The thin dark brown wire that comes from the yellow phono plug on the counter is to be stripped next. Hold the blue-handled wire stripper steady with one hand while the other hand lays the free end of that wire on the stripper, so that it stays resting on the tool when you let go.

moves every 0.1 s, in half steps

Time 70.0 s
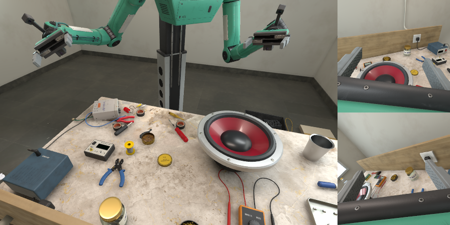C537 R403549390542506409417542464110e412568525 L579549408438507421423518562110e600594527

R502498503 L502498503
R502492503 L502492503
R499478503e500482500 L500480504e500482500
R499460503e500464500 L500462504e498464501
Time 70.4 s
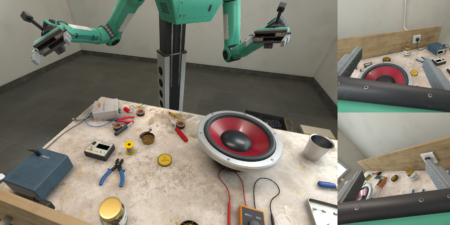C537 R403546390542507409417542465110e412567525 L579546408438507422423518562110e600593527

R502450503e500454500 L502450503e499454498
R502448503e497454499 L502448503e502456495
R502450503e497456499 L501452502e502458496
R502460503e502460499 L499462503e499460503
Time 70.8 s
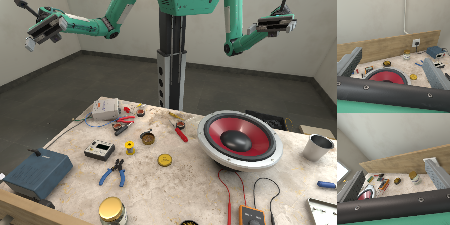C537 R403536390542507409417542465110e411557525 L579535407439507421423518562110e600583526

R500478504e506472499 L499478503e497468506
R500492504
hold
hold
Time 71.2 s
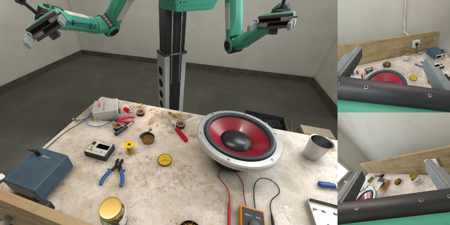C537 R403535390542507409417542465110e412553525 L579534408438507422423518562110e600579527

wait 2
R501496502
R502496495496502498500e500502496
R501494486492504493500e503508489 L502498503
R500494472488506491500e505514481
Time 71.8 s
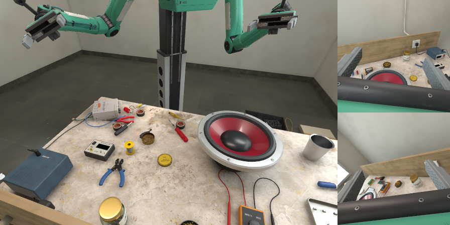C537 R403534389541504409417543465110e412554524 L579534408439507421423518562110e600579527

R501494461483510487500e505518472
R497494451481514483500e508524466
R493500439481520479500e510528457
R491508431482524476500e513528449
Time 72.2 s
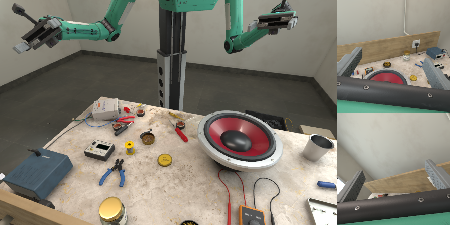C537 R402534377531486406420549467110e414559516 L579534408439507421423518562110e600580527

R489520424486528476500e514530444
R489536416492532474500e515530437
R493556410502536471500e518528430
R500576406511536471500e520526426
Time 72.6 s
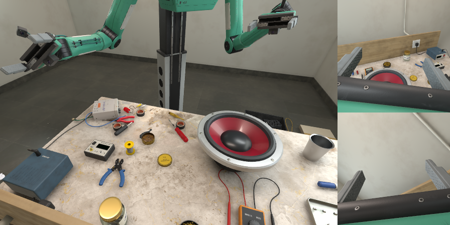C537 R400542358505478403425563482110e417565502 L579533408439507421423518562110e600579527

R513596405524534473500
R530618407537530477500e520520417
R550630414546524481500e519516416
R572640425556516485500e517508412
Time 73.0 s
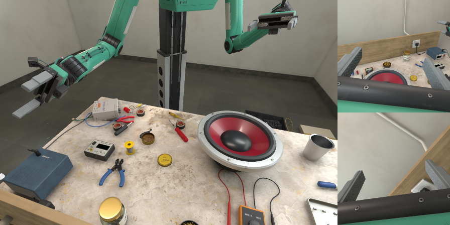C537 R406566337481503402436576514110e423570485 L579534407439507421423518562110e600580527

R590642435563506494500e511500409
R599636448571494503500e503490404
R599624464576480512500e492478401
R589606482577468518500e484466403
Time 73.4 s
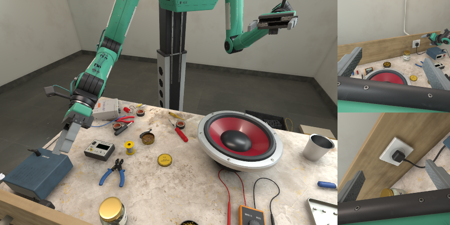C537 R423593326481544412436562545110e425569465 L579534407439507421423518562110e600579528

R572590501574462520500e481462410
R555570520566460520500e480460420
R541554532563458517500e482458427
R528538537556460514500e485460437
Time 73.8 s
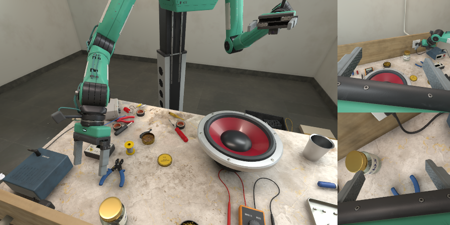C537 R438612326491581442415524547110e421561448 L579534407439507421423518562110e600579528

R517526539549462509500
R509514536542468506500
R503506533535474505500
R500502528527478503500e495478471
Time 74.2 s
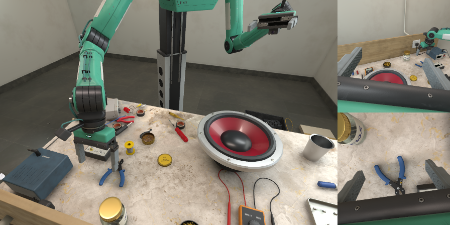C537 R441618335496597474404502526110e419554439 L579534407439507421423518562110e600580528

R497498520519486501500e494482478
R500496512509492500500
hold
hold
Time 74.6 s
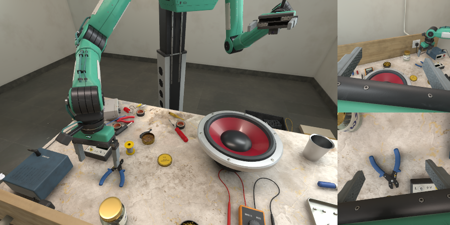C537 R440618337497598483402500519110e417552437 L579533408438507421423518562110e600580528

hold
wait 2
R503494505
hold
hold
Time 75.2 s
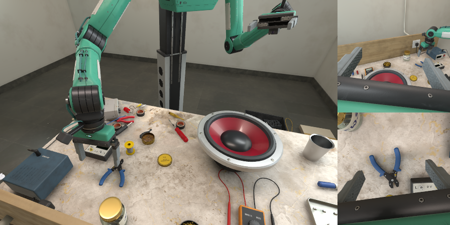C537 R441618338497598483402500519110e417552437 L579534408438507422423518562110e600580528

hold
R497516499500500500460
R495536498500498500460
R492556498501498502460
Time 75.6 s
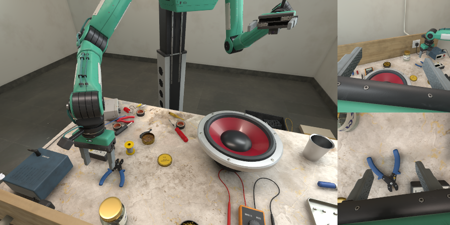C537 R440624337497598483402500518070e419553436 L579534408439507421423518562110e600580528

R490564494500498500460
R491562496500496500464
R492552498
R496538500
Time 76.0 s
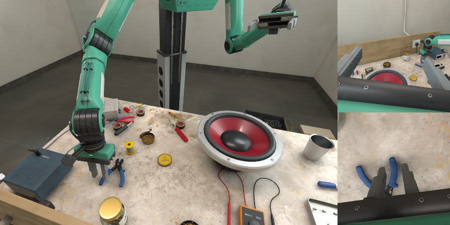C537 R438637335497599484401500517028e424555433 L579534407439507421423518562110e600580528

R499528503
R501520502
R501518502
R499510503
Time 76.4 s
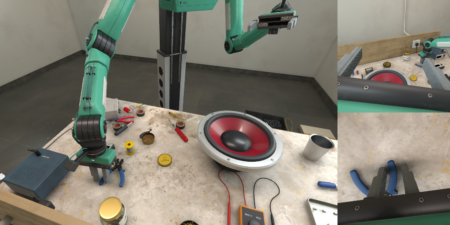C537 R437642335497599483401500517028e428556432 L579533408439507421423518562110e600580528

hold
hold
R500496504500500500479
hold
hold
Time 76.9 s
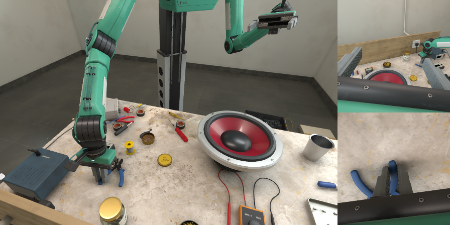C537 R437642336497599483401500516014e428556432 L579533408438507422423518562110e600580528

hold
hold
hold
R501482502
R501466502
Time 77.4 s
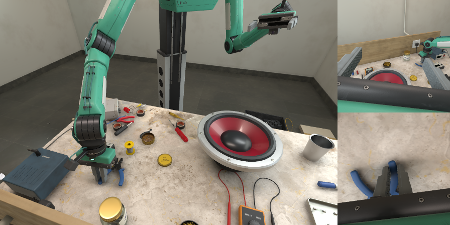C537 R437641336497599483401500517014e427556432 L579534407438507422423518562110e600580528

R502448503500504500500
R505434509500506500500
R508426518500508500500e470492519
R511430528500510500500e473496525
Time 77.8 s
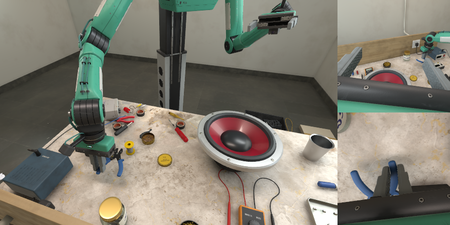C537 R439627338496598483402500522014e420554436 L579533408438507422423518562110e600580528

R513448532500520500500
R516470537502530499500
R520488544502536499500
R523494549500538500500
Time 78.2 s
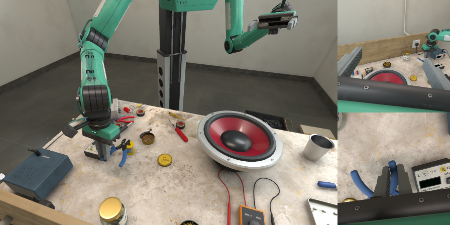C537 R442621345493599484408500540014e417555442 L579534408438507422423518562110e600579528

R524496555500536500500
R525496557500536500500
R525498557500538500500
R524500555500538500500e520528535
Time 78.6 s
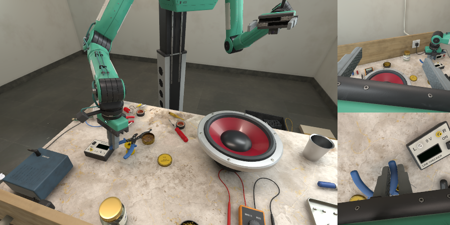C537 R448621358489598487426500567014e417560450 L579533408438507422423518562110e600579528

R524500555500536500500e522530536
R525498557503536501500
R525498557503536501500
R527498556500536500500
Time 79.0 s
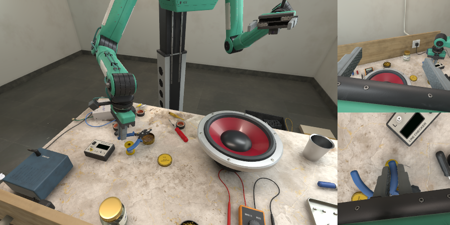C537 R453621370485599491446500584014e421565459 L579534408438507422423518562110e600580528

R527498556500538500500
R525498557500538500500
R525500557500536500500
R526500559501536502500e537526541
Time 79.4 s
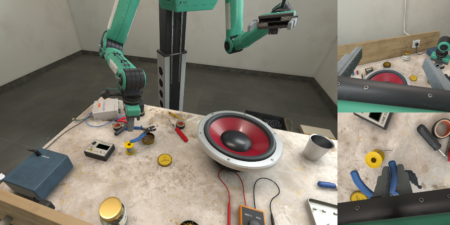C537 R458621381484599495472500596014e426570468 L579533408438507422423518562110e600580528

R527498556501536502500
R527498556500538500500
R525498557500538500500
R525498557500536500500
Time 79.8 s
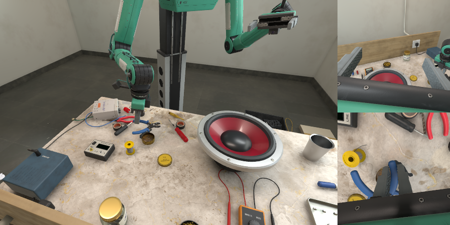C537 R464621393483599500500500600014e434575477 L579534408438507422423518562110e600580527

R525500557500536500500
R527500556501536502500
R528500558501536502500
R528498558500538500500
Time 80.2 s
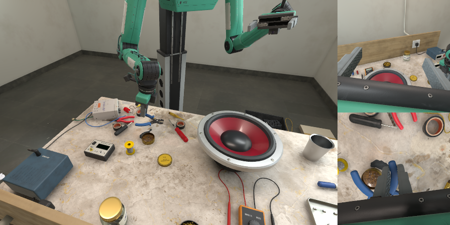C537 R470622405483598505528500596014e442578487 L579534408438507422423518562110e600580527

R525498557500538500500e551510549
R525498557500536500500
R527500556500536500500
R525502552500536500500
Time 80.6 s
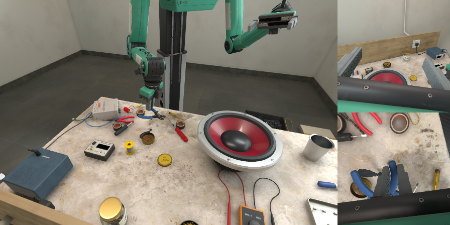C537 R475622417485599509554500584014e453580499 L579533408438507422423518562110e600579527

R521506545500536500500
R519514538500532500500
R516528532501522502500
R512540530501514502500
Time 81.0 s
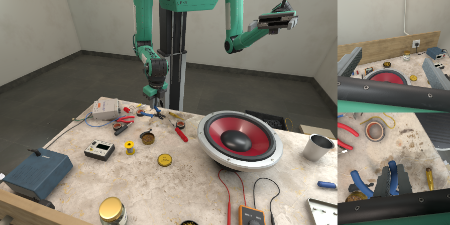C537 R479627425487598512570500572014e461579507 L580534408438507422423518562110e600579527

R508552523500510500500
R506556515499508498500
R502550508
R500538504500504500500
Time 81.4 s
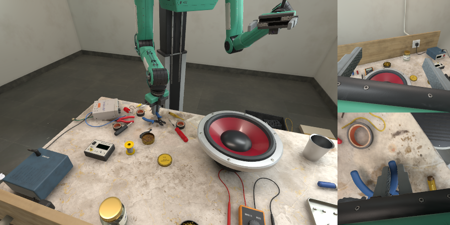C537 R480637427488598513573500568014e463579510 L580533408438507421423518562110e600579527

R500528504
R501520502
R501510502
hold
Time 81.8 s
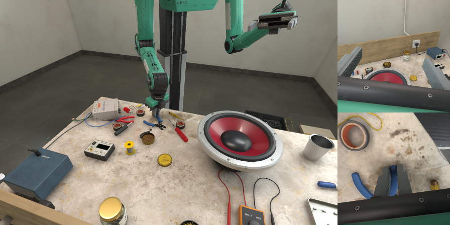C537 R481642427488598513574500567013e463579510 L580534408438507422423518562110e600579527

hold
hold
hold
R498498501
R498500501
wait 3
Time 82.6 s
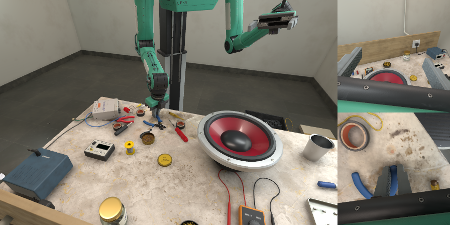C537 R480642427488598513574500567012e463579510 L580534408438507422423518562110e600579527

R498498501500500500514
hold
hold
hold
R501490502 L495502503
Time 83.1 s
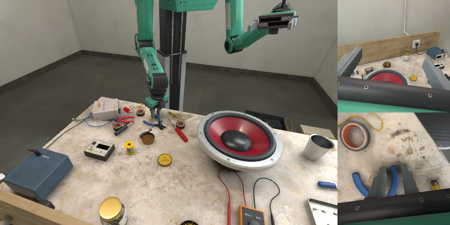C537 R480642427488598514574500567026e463579510 L580534408438507422423518562110e600579527

R503474498 L489508504502502499500
R502460496498498501500 L482516505503502498493
R496456498498496501500 L476526507503502498500
R490466503499488503500e490498503 L468532509503504498490
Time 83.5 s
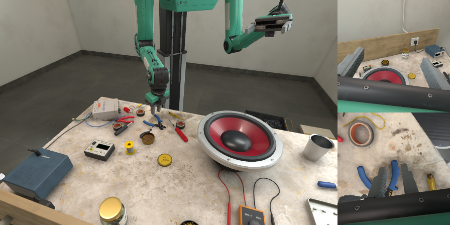C537 R481635427487598512573501568026e463579510 L576537408438510422424517563103e598580529

R487480505497476506500 L462538510505506497500
R487490505495470507500 L458544510507506496493
R486492503496466509500 L453548510509506495500
R484494504496466509500 L453546510509506495492
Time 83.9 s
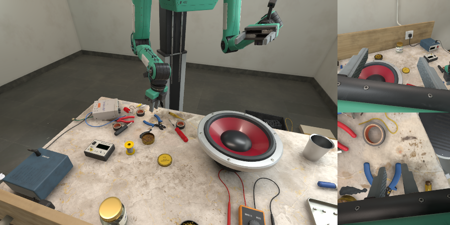C537 R478632427480598507557506582026e456578511 L567547410435515426428516567089e595581533

R483494507496466509500 L453548510507506496500
R482494508496466509500 L453548510507506496493
R482494508494464510500 L454548512509506495500
R481496511496464509500 L454548512509506495493
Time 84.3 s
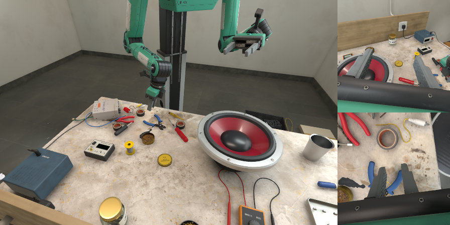C537 R475631428473596498536512592026e445575512 L558556412432520429431515571074e591582536

R482496508496466509500 L454548512506506494500
R482496508496466509500 L453548510507506496492
R482496508496466509500 L453548510509506495500
R482496508496466509500 L454548512509506495493
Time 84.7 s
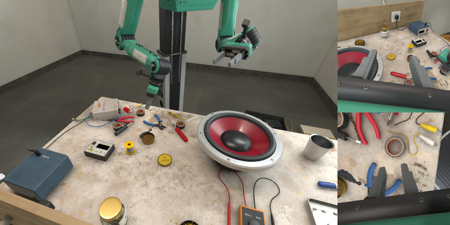C537 R470630430467594486506517598026e433571513 L546568414430528434435512575059e587582538

R482494508494466510500 L454548512507506496500
R483494510493466508500 L454548512507506496492
R483496510496464509500 L454548512509506495500
R483496507496464509500 L454548512509506495493
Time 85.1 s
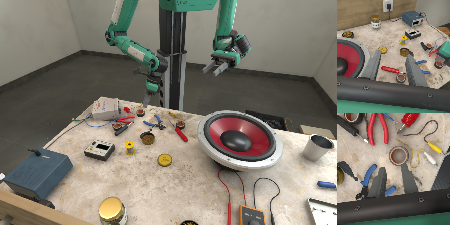C537 R466630432466590474479520596026e421565513 L536579416428534440439510579044e583582539

R483494507496466509500e454472501 L456548511507506496500
R484494509496466509500 L456550511507506496493
R485494511494466510500 L457548513507506496500
R485494511494466510500 L454546512509508495492
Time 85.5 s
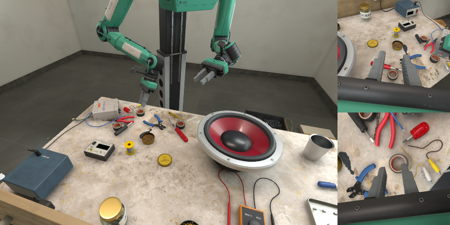C537 R462629433468587462454520586026e411558512 L526590418426539445443507582030e579582539

R486496508496464509500 L454548512509506495500
R488496507496464509500 L456548511508506493493
R488496507496466509500 L457548513507506496500
R489494509493466508500 L456548511507506496494
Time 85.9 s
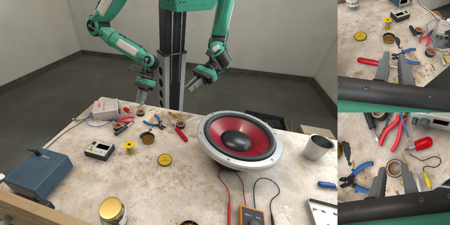C537 R459628434473583452432518571026e401550509 L516601420425545451447504585015e575582538

R489496509496464509500 L456548511509506495500
R491496508496466509500 L456542511507506496491
R491496508496466509500 L459540512507506496500
R491496508494466510500 L465536511507504496500
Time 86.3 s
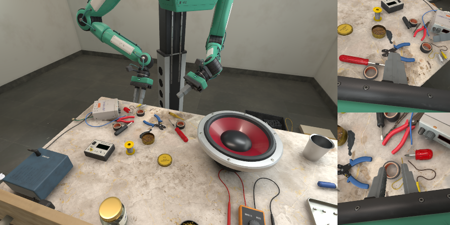C537 R457628436481580443415515550026e393542505 L506611422424550457451501587000e571582536

R492496507494464510500 L467530507
R492496507496464509500 L469526506
R492496507496466509500 L469524506
R493498508496466509500 L469524506
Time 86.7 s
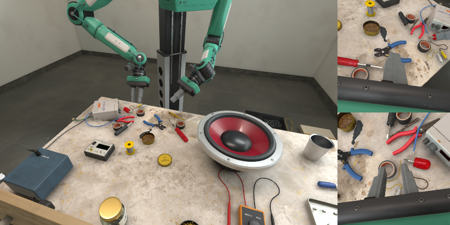C537 R455627437491577437404510525026e386535499 L499617423425551459452500588000e566581535

R494498506496466509500 L469524506e495498491
R497498506496466509500 L467522507e512500484
R497498506494466510500 L469522506e509500483
R489500509495470507500 L471522505500502500500e503498485
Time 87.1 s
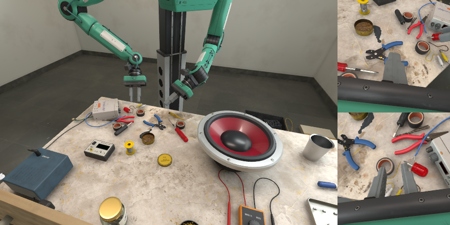C537 R454627438503574433400503499026e382528493 L491623424425551459452500588000e567581532

R474506515498480505500 L471518505e505498481
R474516510499490503500 L475514505e509500483
R487524498 L482512505e501500490
R501520493 L493506504e495498496
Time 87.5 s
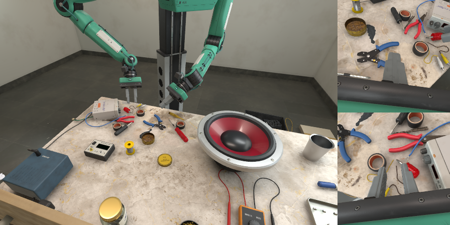C537 R449631439508574433401500489026e380525491 L486627425424551459453500588000e568581529

L498502504e496498498
hold
hold
hold
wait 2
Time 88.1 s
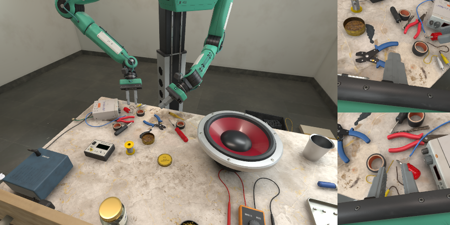C537 R450632438508574433401500489026e381526491 L485627425424551459453500588000e567580529

L502496503
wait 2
L501498502
hold
R501500502500500500491 L501500502
R498506505 L494514501
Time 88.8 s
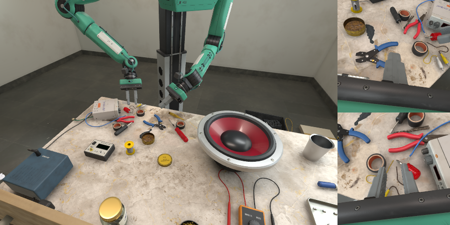C537 R450632438508574433401500489026e381526491 L485627425424551459453500588000e567580529

R499514510498500501486 L485530502e504498482
R499518510 L483538503500498500500e514498472
R502516508 L488538502e519498469
R500514504 L494532501e515496473
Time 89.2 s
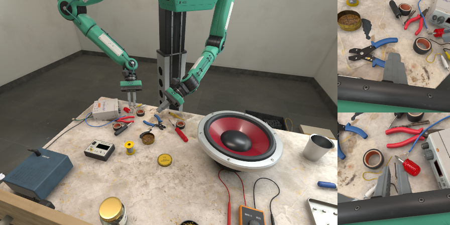C537 R449636440507573432401500489012e382529493 L482635425425552459452500588000e570580524

R501514502 L499526503e512496477
R501514502 L499522503e511496480
R501512502 L501520502e508498482
R502506503 L503512501e505498488
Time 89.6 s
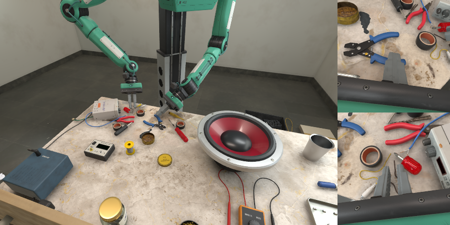C537 R449639440507573432401500489012e384531494 L482640425425552459452500588000e572579520

hold
hold
hold
R498500501
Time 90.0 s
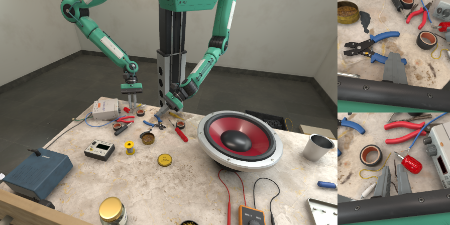C537 R449639440507573432401500489012e384531494 L482640425425551459452500588000e573579519

R498502501
R501506502
R501508502
R501508502
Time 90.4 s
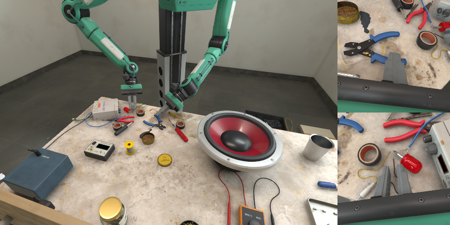C537 R449641440507573432401500489012e384532495 L482640425425551459452500588000e573579519

R501498502 L501498502500500500500
hold
hold
hold
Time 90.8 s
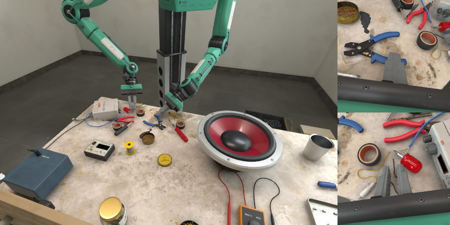C537 R449641440507573432401500489012e384532495 L482640425425551459452500588000e573579520

hold
hold
R504498491
R505498481
R506498483
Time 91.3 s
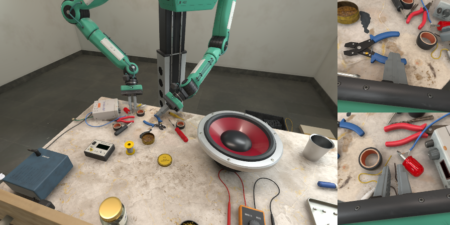C537 R450641437507573432401500489012e385533494 L482640425425551459452500588000e573579520

R504498491498498501487
hold
R500498500499500498500
R501498502
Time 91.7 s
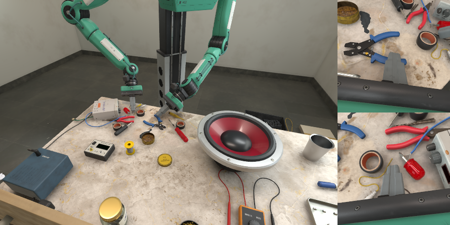C537 R450641436508573432401500489000e385533493 L482640425425551459452500588000e573579520

R501498502500500500500
hold
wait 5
R502498503500500500514
hold
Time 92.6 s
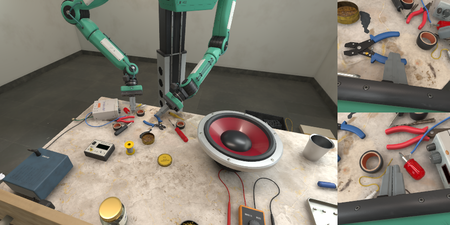C537 R450640436508573432401500488010e385533493 L482640425425551459452500588000e573579520

hold
hold
R500502500
R496504500
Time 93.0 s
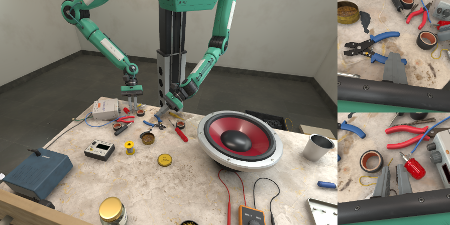C537 R450641436508573432401500489014e385533493 L482640425425551459452500588000e573579520

R497506502
R498506501
hold
R501504502500500500486
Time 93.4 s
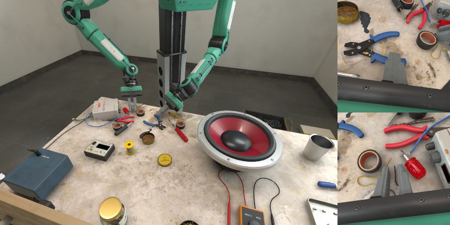C537 R450641436508573432401500489014e385533493 L482640425425551459452500588000e572579520

hold
hold
hold
hold
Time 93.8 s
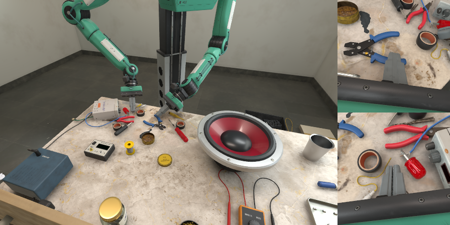C537 R450641436508572431401500489001e385534493 L482640425425551459452500588000e572579520

hold
hold
hold
hold
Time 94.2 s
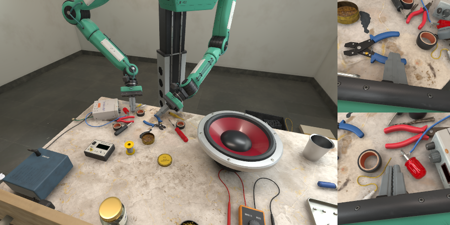C537 R450641436508572431401500488001e385534493 L482640425425551459452500588000e572579520

hold
hold
hold
R500490500 L501500502
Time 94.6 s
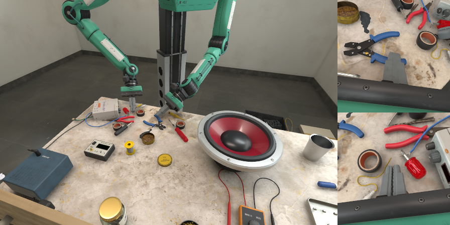C537 R450641436508572432401500488001e385534493 L482640425425551459452500588000e572579520

R503476501
R509458500500494500500 L501502502
R513442499500488500500
R518426499500484500500
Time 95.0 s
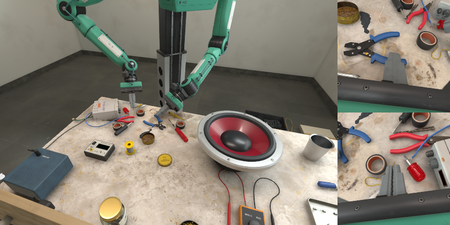C537 R451633436511573432401500484001e381528489 L481640425425551459452500588000e572579519

R522416499500482500500
R526412497500480500500
R530412497500478500500e481426401
R539418496500474500500e493430378
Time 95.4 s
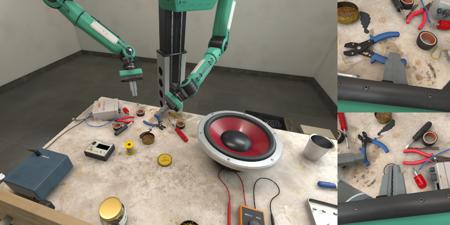C537 R456615436521573435405500470001e376513474 L481640425425551458452500588000e572579519

R545430495500470500500e504442394
R553452495500468500500e507464432
R556472498500466500500
R558490497499466498500
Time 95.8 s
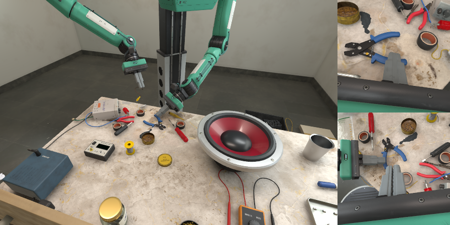C537 R467604434535574442414500448001e377504458 L482640425425551459452500588000e572579519

R557500495499466498500
R553506495500470500500
R546510497500476500500
R546518497500484500500
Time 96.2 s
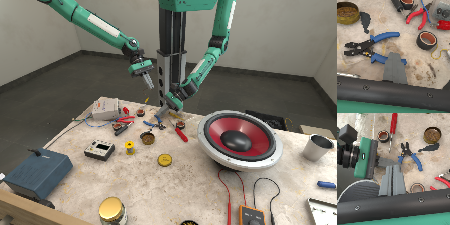C537 R478606433547573451428500431001e378509457 L482640425425551458452500588000e572579519

R546524497500492500500
R538524499500496500500
R528518500
R513510499500498500500
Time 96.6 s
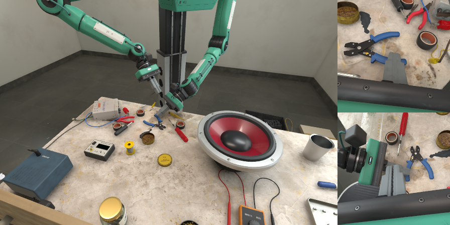C537 R486611432549573453431500428001e381520460 L482640425425551458452500588000e572579519

hold
hold
hold
R502498503
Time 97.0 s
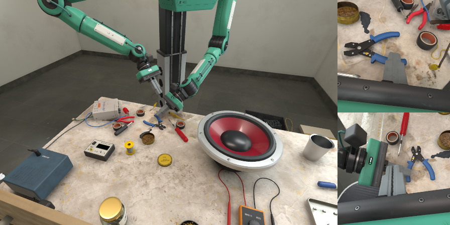C537 R486611432549574453431500427001e382521460 L482640425425551458452500588000e572579519

hold
hold
hold
hold
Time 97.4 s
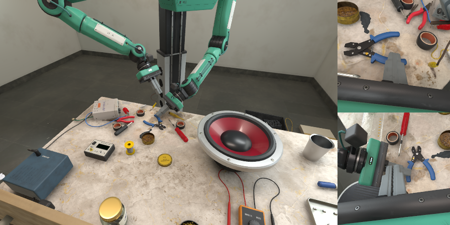C537 R487611432549574453431500427001e382521460 L482640425425551459452500588000e572579519

hold
hold
hold
hold
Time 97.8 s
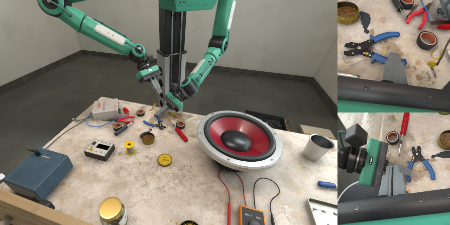C537 R487611432549574453431500427001e382521460 L482640425425551459452500588000e572579519

hold
hold
hold
R501512490
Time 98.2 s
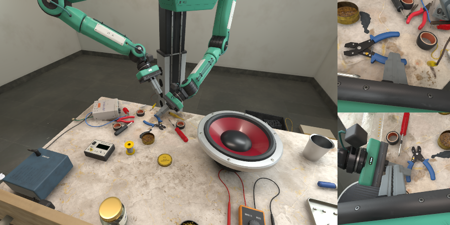C537 R487611432549574453431500427001e382521460 L482640425425551459452500588000e572579519

R502526478
R500536468
R502542462
R502544460
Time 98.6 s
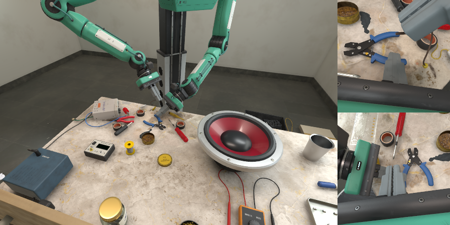C537 R487619425549573453431500427001e384526459 L482640425425551458452500588000e572579519

R502544460
R501546461499500498500
R501546461
R502542462
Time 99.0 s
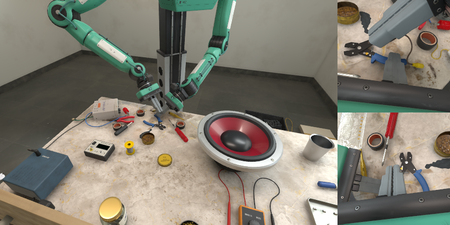C537 R487628417550573453431500427001e388533459 L482640425425551458452500588000e572579519

R502538467
R501530474
R500524479
R502518483
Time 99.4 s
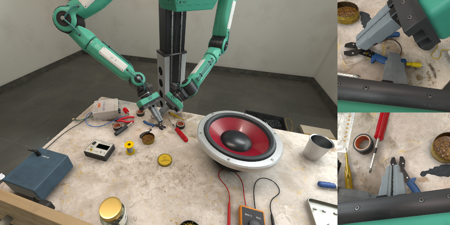C537 R487637409550573453431500427001e392537457 L482640425425551458452500588000e572579520

R502516487
R502508492
hold
R499498503
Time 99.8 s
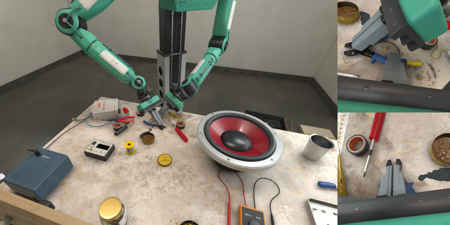C537 R488639407550573453431500427001e393539457 L482640425425551458452500588000e572579520

hold
hold
hold
hold
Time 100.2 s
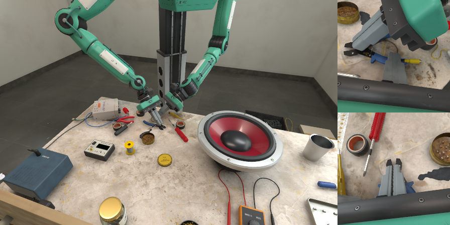C537 R487639407550573453431500427001e393539457 L482640425425551458452500588000e572579520

hold
hold
hold
hold
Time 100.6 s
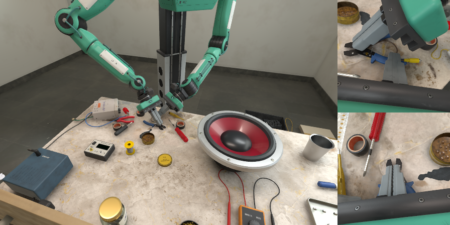C537 R487639407550573453431500427001e393539457 L482640425425551459452500588000e572579519

hold
hold
hold
hold
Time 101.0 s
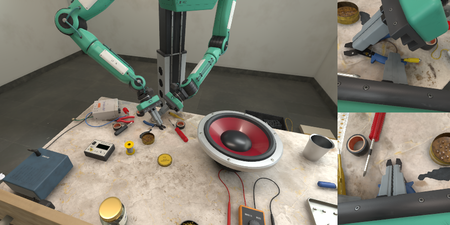C537 R487639407550573453431500427001e393539457 L482640425425551459452500588000e572579519

hold
hold
hold
hold
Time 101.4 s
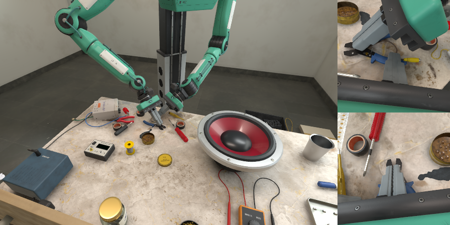C537 R487639407550573453431500427001e393539457 L482640425425551459452500588000e572579519

hold
hold
hold
hold
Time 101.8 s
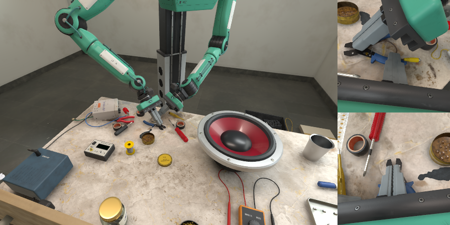C537 R487639407550573453431500427001e393539457 L482640425425551459452500588000e572579519

R501500502
R501504502500500500513
hold
hold
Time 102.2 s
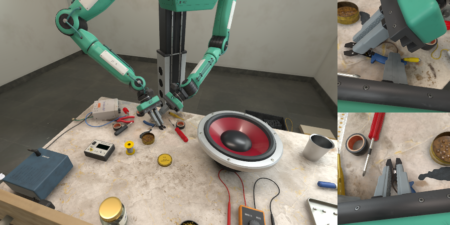C537 R488640407550573453431500427011e394540457 L482640425425551459452500588000e572579519

hold
R499496503
R497484506
R493470508500500500503
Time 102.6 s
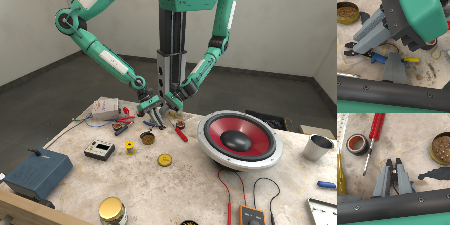C537 R487639407550573453431500427014e393539457 L482640425425551459452500588000e572579519

R491458512
R489452513500500500504
R486448515
R485448518e473456501
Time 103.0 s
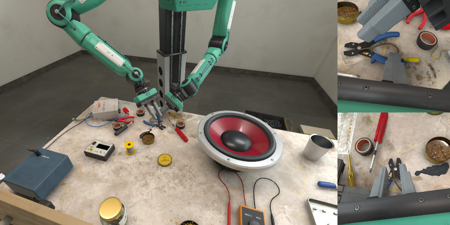C537 R485630409550573453431500428021e388530455 L482640425425551459452500588000e572579520

R487456517
R491470512
R497484506
R499494503500500500503
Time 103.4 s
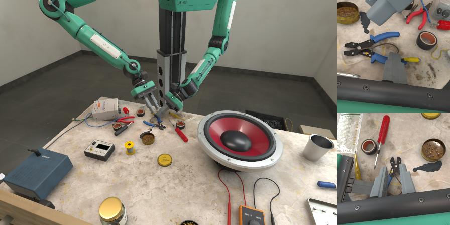C537 R482622412550573453431500427021e385524455 L482640425425551459452500588000e572579520

hold
hold
R502498503
hold
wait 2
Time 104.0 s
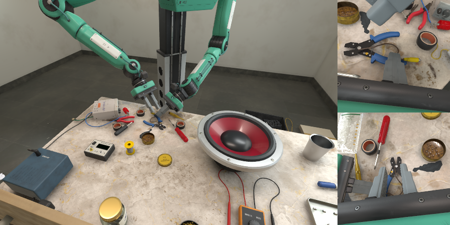C537 R482622412550573453431500427024e385524455 L482640425425551459452500588000e572579520

R499500503502506499500 L507486505
R499500503503514501500 L514468508
R499500503506522503500 L522454511
R498500504509528504500 L532448512
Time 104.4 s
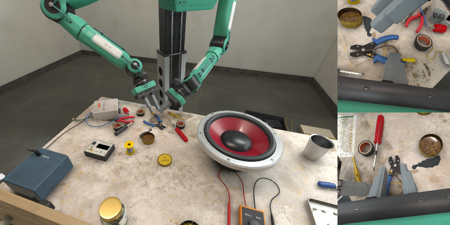C537 R482623412543575450423502436024e385526456 L485633426425551459452500588000e575580523

R498502504511532503500 L550448511
R498502505512534505503 L567444508e558506525
R498502505512536505500 L581444509e568502523
R498502505512536505500 L588442510e571498524
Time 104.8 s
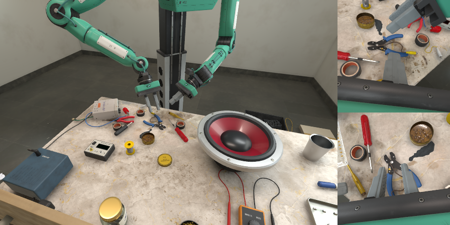C537 R481624413527581448409505459027e387531458 L501621428425551458452500588000e587581530

R498500505511534503500 L589440511
R497502506511534503500 L588440510
R496502505512536505500 L588440510
R497502506512536505500 L588442510
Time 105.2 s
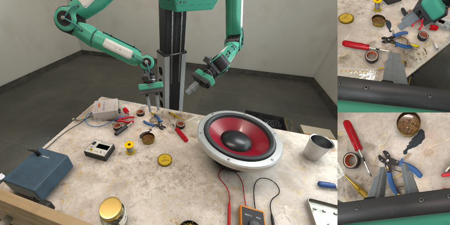C537 R480624413512586451401505485027e391538461 L520609430425551458452500587000e601580535

R498502508512536505500 L584446510e569484512
R498502508512536505503 L574452509
R498500508512534505500 L554462506
R498500508511534503500 L533476506
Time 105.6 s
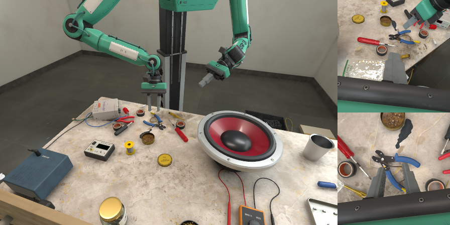C537 R480625415497590458401502511030e396545463 L534600431425551458452500588000e614577538

R498502508510536501500 L518488504
R498502508510536501500e528536521
R498500508509536500500
R499500507505536497500
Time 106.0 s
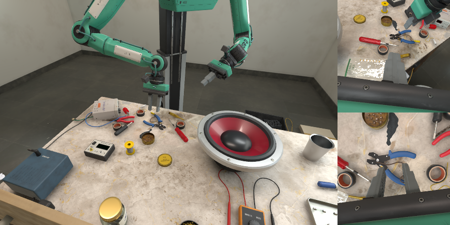C537 R479625416487593466407501538030e401552467 L536599431425551458452500588000e615576538

R501500506502536496500
R502502508504536495500
R500500509504536495500
R500500509505536497500
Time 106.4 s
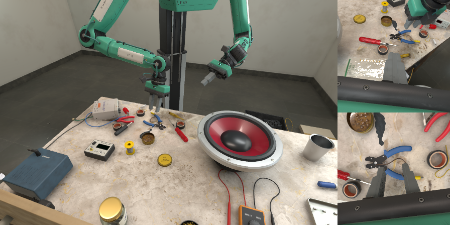C537 R479626417483595472419502559030e406557472 L536599431425551458452500588000e615576538

R502500508505536497500
R502500508504536495500
R500502509504536495500e529524527
R500502509504538495500
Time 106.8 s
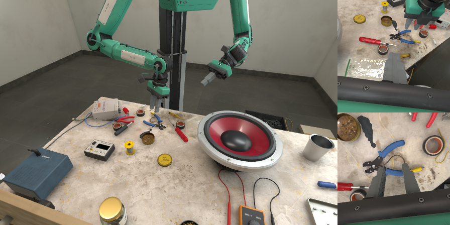C537 R479626419479596483441502581030e411562477 L536599431425551458452500588000e615576538

R503500510504538495500
R502500508502536496500
R502502508503536498500
R502502508505536497500
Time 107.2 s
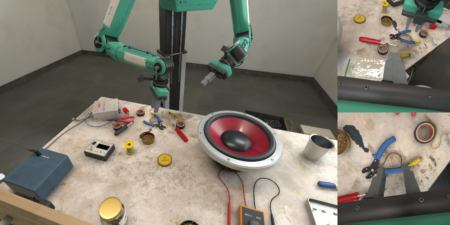C537 R480627420478597490463501593030e417567481 L536599431425551458452500588000e615576538

R502502508502536496500
R502502508501536497500
R502502508501536497500
R504502507500538500500
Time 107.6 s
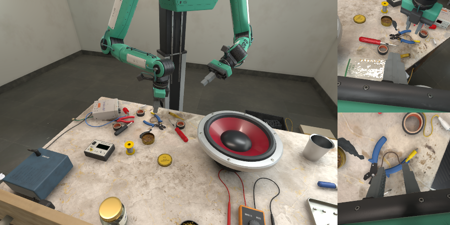C537 R480628421480598499493500600030e423570486 L536599431425551458452500588000e615576538

R502504508500538500500
R502502508499536498500e535518526
R502502508499536498500
R504504507500536500500
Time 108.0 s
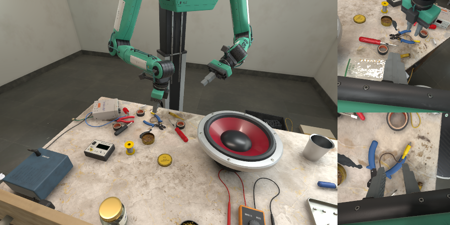C537 R481629422481598504521500598030e431574491 L536599431425551458452500588000e615576538

R504504507500536500500
R501504506500538500500
R502504508500538500500
R504504507497536499500
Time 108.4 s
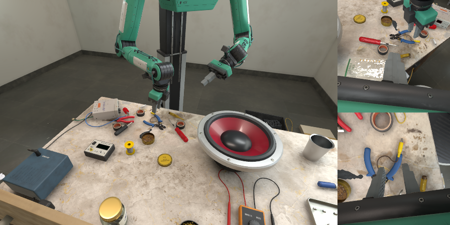C537 R482630423483598509548500588030e438576495 L536599431425551458452500588000e615576538

R504502507497536499500
R504502507500536500500
R503504505500534500500
R503504505500530500500
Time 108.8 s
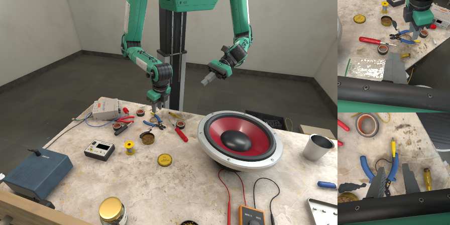C537 R482631424487598513569500572030e445578500 L536599431425551458452500588000e615576538

R500502504500522500500
R500500504499514498500
R501500502499508498500
R501498502
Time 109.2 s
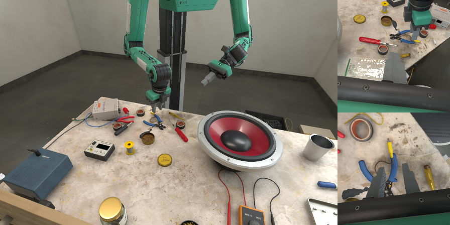C537 R483631425489598514576500565030e448578501 L536599431425551458452500588000e615576538

hold
hold
R497514506500498500497
R496528509498496501500
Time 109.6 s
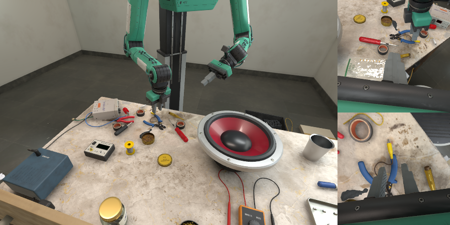C537 R482633425488598514575500566027e448578502 L536599431425551458452500588000e615576538

R496530509
R498526508
R500522504
R501518502
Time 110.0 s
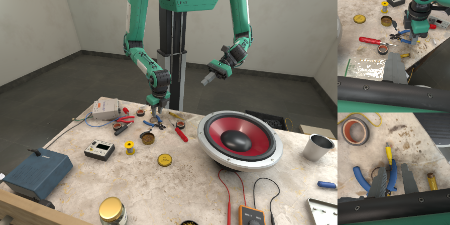C537 R482639426488598513575500567027e447578503 L536599431425551458452500588000e615576538

R500516500
R499514503
R499508503
hold
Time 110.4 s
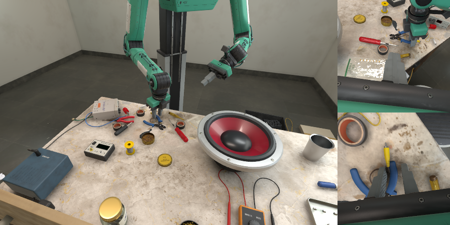C537 R482642426488598513575500567027e448578503 L536599431425551458452500588000e615576538

hold
R500500500500500500480
hold
hold
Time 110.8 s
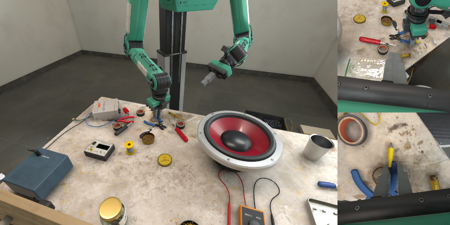C537 R482642426488598513575500567014e448578503 L536599431425551458452500588000e615576538

hold
R499498503
hold
hold
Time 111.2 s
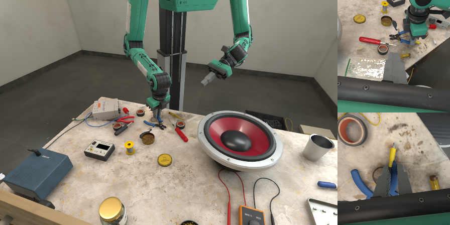C537 R482642426488598513575500567013e448578503 L536599431425551458452500588000e615576538

hold
hold
hold
R501488502
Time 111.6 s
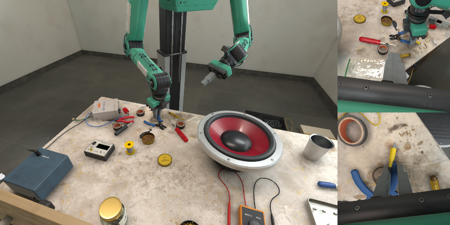C537 R482642426488598513575500567013e448578503 L536599431425551458452500588000e615576538

R501476502
R498468501e504498502
R498460501
R501454502
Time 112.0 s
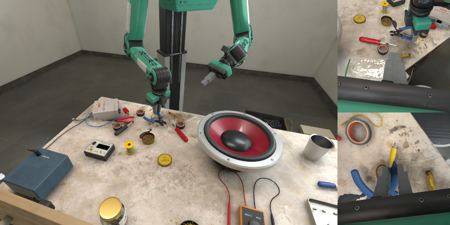C537 R482634426488598513575500567013e448578503 L536599431425551458452500588000e615576538

R501452502
R500460500
R498472501
R499486503
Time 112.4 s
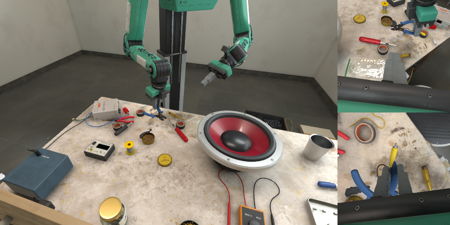C537 R482627426488598513575500567013e447578503 L536599431425551458452500588000e615576538

R501494502
hold
hold
R494492494500492500500
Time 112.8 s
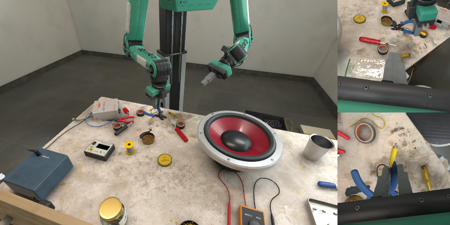C537 R482627426488598513574500567013e447578503 L536599431425551458452500588000e615576538

R488482484500484500500
R482474469500476500500
R476470458500472500500
R476476454500466500500
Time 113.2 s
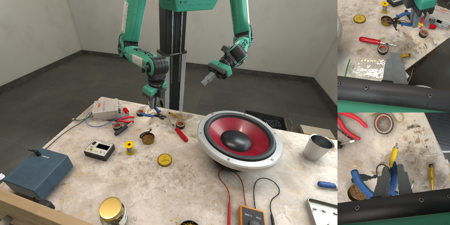C537 R478621418486598511560500580013e442577495 L536599431425551458452500588000e615576538

R476486454499464498500
R473492453499464498500
R472494451498464501500
R473498449498462501500
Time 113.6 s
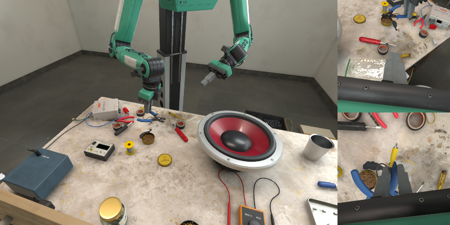C537 R472620408483598506536500593013e433575484 L536599431425551458452500588000e615576538

R474500446499462498500
R472500447499464498500e470484455
R472498447498462501500e471482457
R473498449498462501500
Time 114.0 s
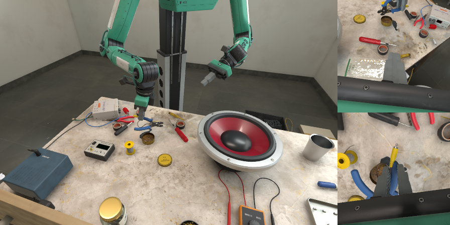C537 R467621397482598502512500599013e425571474 L536599431425551458452500588000e615576538

R473498449500464500500
R475498448499464498500
R472498447499462498500
R473498449497462499500
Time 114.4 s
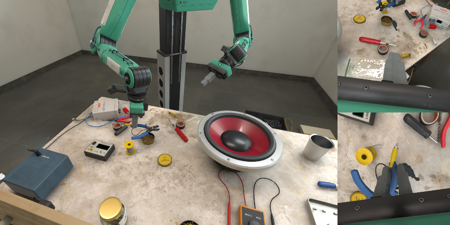C537 R460621383483598497480500598013e419565464 L536599431425551458452500588000e615576538

R475496448497462499500
R476498449500464500500
R475498448500464500500
R473498449497462499500
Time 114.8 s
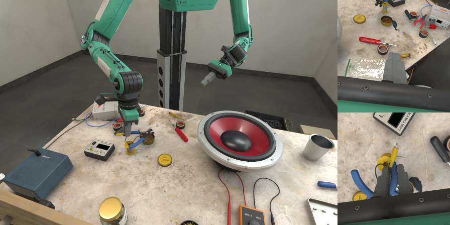C537 R455622372484598492453500588013e414559456 L536599431425551458452500588000e615576538

R473496449497462499500e489480469
R474498450500464500500
R476498449500464500500
R475498448497462499500
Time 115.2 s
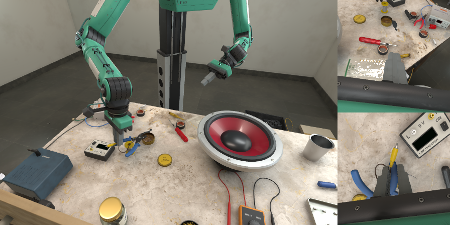C537 R449622360487598488430500572013e412555449 L536599431425551458452500588000e615576538

R475496448497462499500
R476496449500464500500
R476496449500464500500
R477500451497462499500
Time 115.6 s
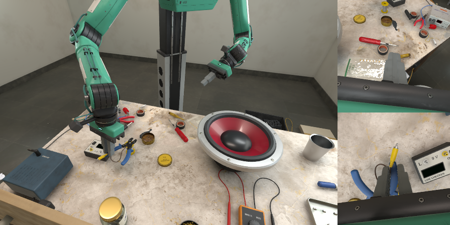C537 R443622348491599485413500550013e411550441 L536599431425551458452500588000e615576538

R478500453497462499500
R479504459500464500500
R483510466500468500500
R487524473498476501500
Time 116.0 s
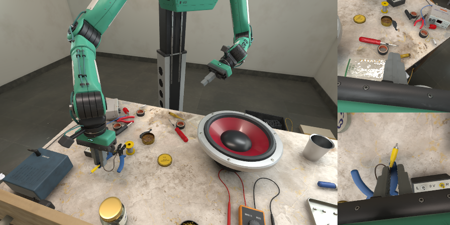C537 R439624340495599484404500528013e413547435 L536599431425551458452500588000e615576538

R489538476497486499500
R494550485499490498500
R496554493500492500500
R499548498
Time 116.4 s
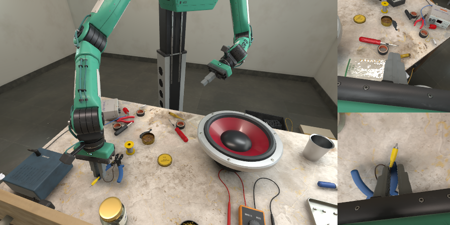C537 R437636336497599483402500519013e419549431 L536599431425551458452500588000e616576538

R499536498498498501500
R499526503498498501500
R499518503
hold
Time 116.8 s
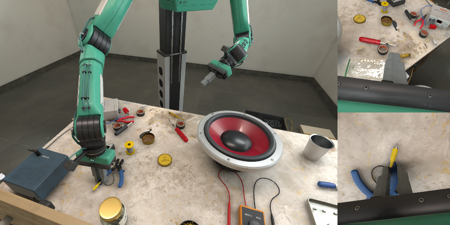C537 R437642335497598482402500518013e424551430 L536599431425551458452500588000e615576538

R502500503
hold
hold
hold
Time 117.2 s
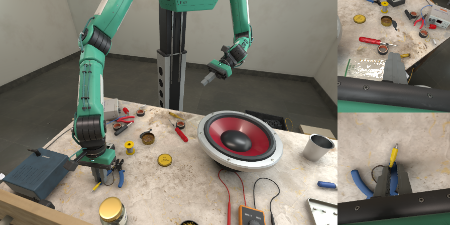C537 R437642335497598482402500518013e424551430 L536599431425551458452500588000e615576538

hold
hold
hold
R501496502
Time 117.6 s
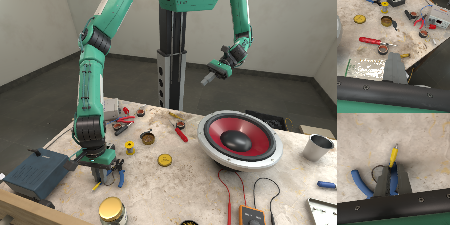C537 R437642335497598482402500518013e424551430 L536599431425551458452500588000e615576538

hold
hold
hold
R500498504500500500510
R500498504500500500507
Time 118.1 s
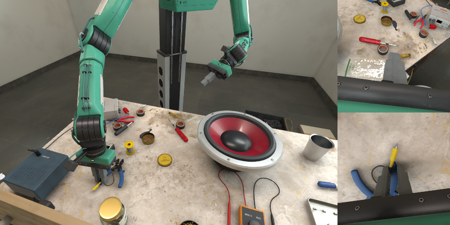C537 R437642335497598483402500518013e424551430 L536599431425551458452500588000e616576538

hold
R501490502
R501480502500500500504
R501472502
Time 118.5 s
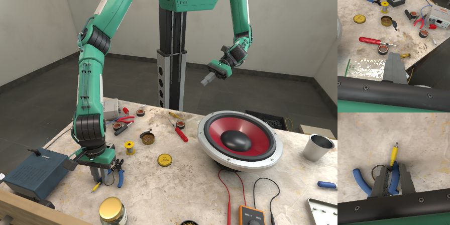C537 R437640335497598483402500518025e423551430 L536599431425551458452500588000e615576538

R502466503500500500515
R500454504
R501440506500500500524
R501428511
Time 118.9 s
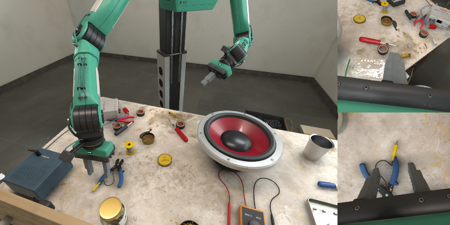C537 R437631336497598483402500518061e417548432 L536599431425551459452500588000e615576538

R503420514500500500514
R503432514
R501448511
R501472506
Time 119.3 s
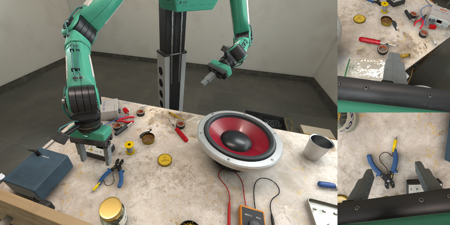C537 R438617338496598482402500518075e409542434 L536599431425551458452500588000e616576538

R502488503
hold
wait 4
R499496503
hold
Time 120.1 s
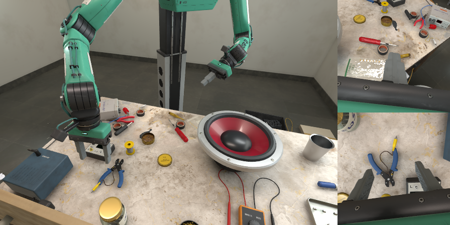C537 R438616338497598483402500518075e409542434 L536599431425551458452500588000e616576538

hold
L500498504500500500540
L500498504500500500540
L501498502500500500540
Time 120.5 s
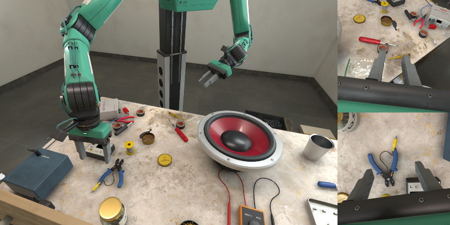C537 R438616338497598483402500518075e408542434 L536599431425551459452500588040e615576539

L501500502500500500540
L501498502500500500527
hold
hold
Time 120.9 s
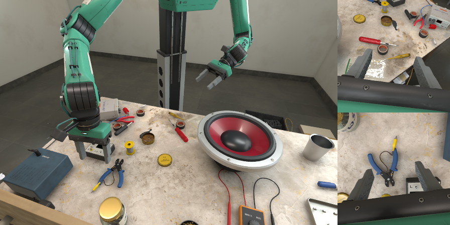C537 R438616338497598483402500518075e408542434 L536599431425551459452500588075e615576538

hold
hold
hold
hold
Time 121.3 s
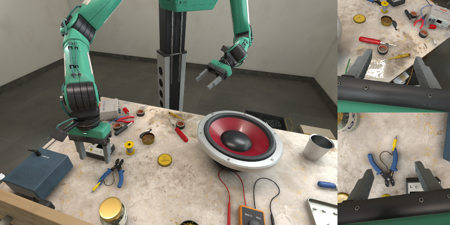C537 R438616338497598483402500518075e408542434 L536599431425551459452500588075e615576538

hold
hold
hold
hold
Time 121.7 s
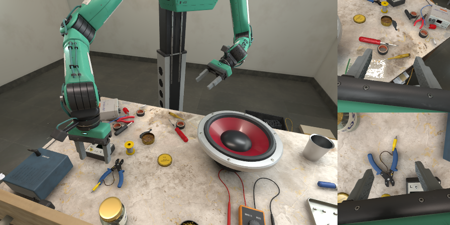C537 R438616338497598483402500518075e408542434 L536599431425551459452500588075e615576538

done
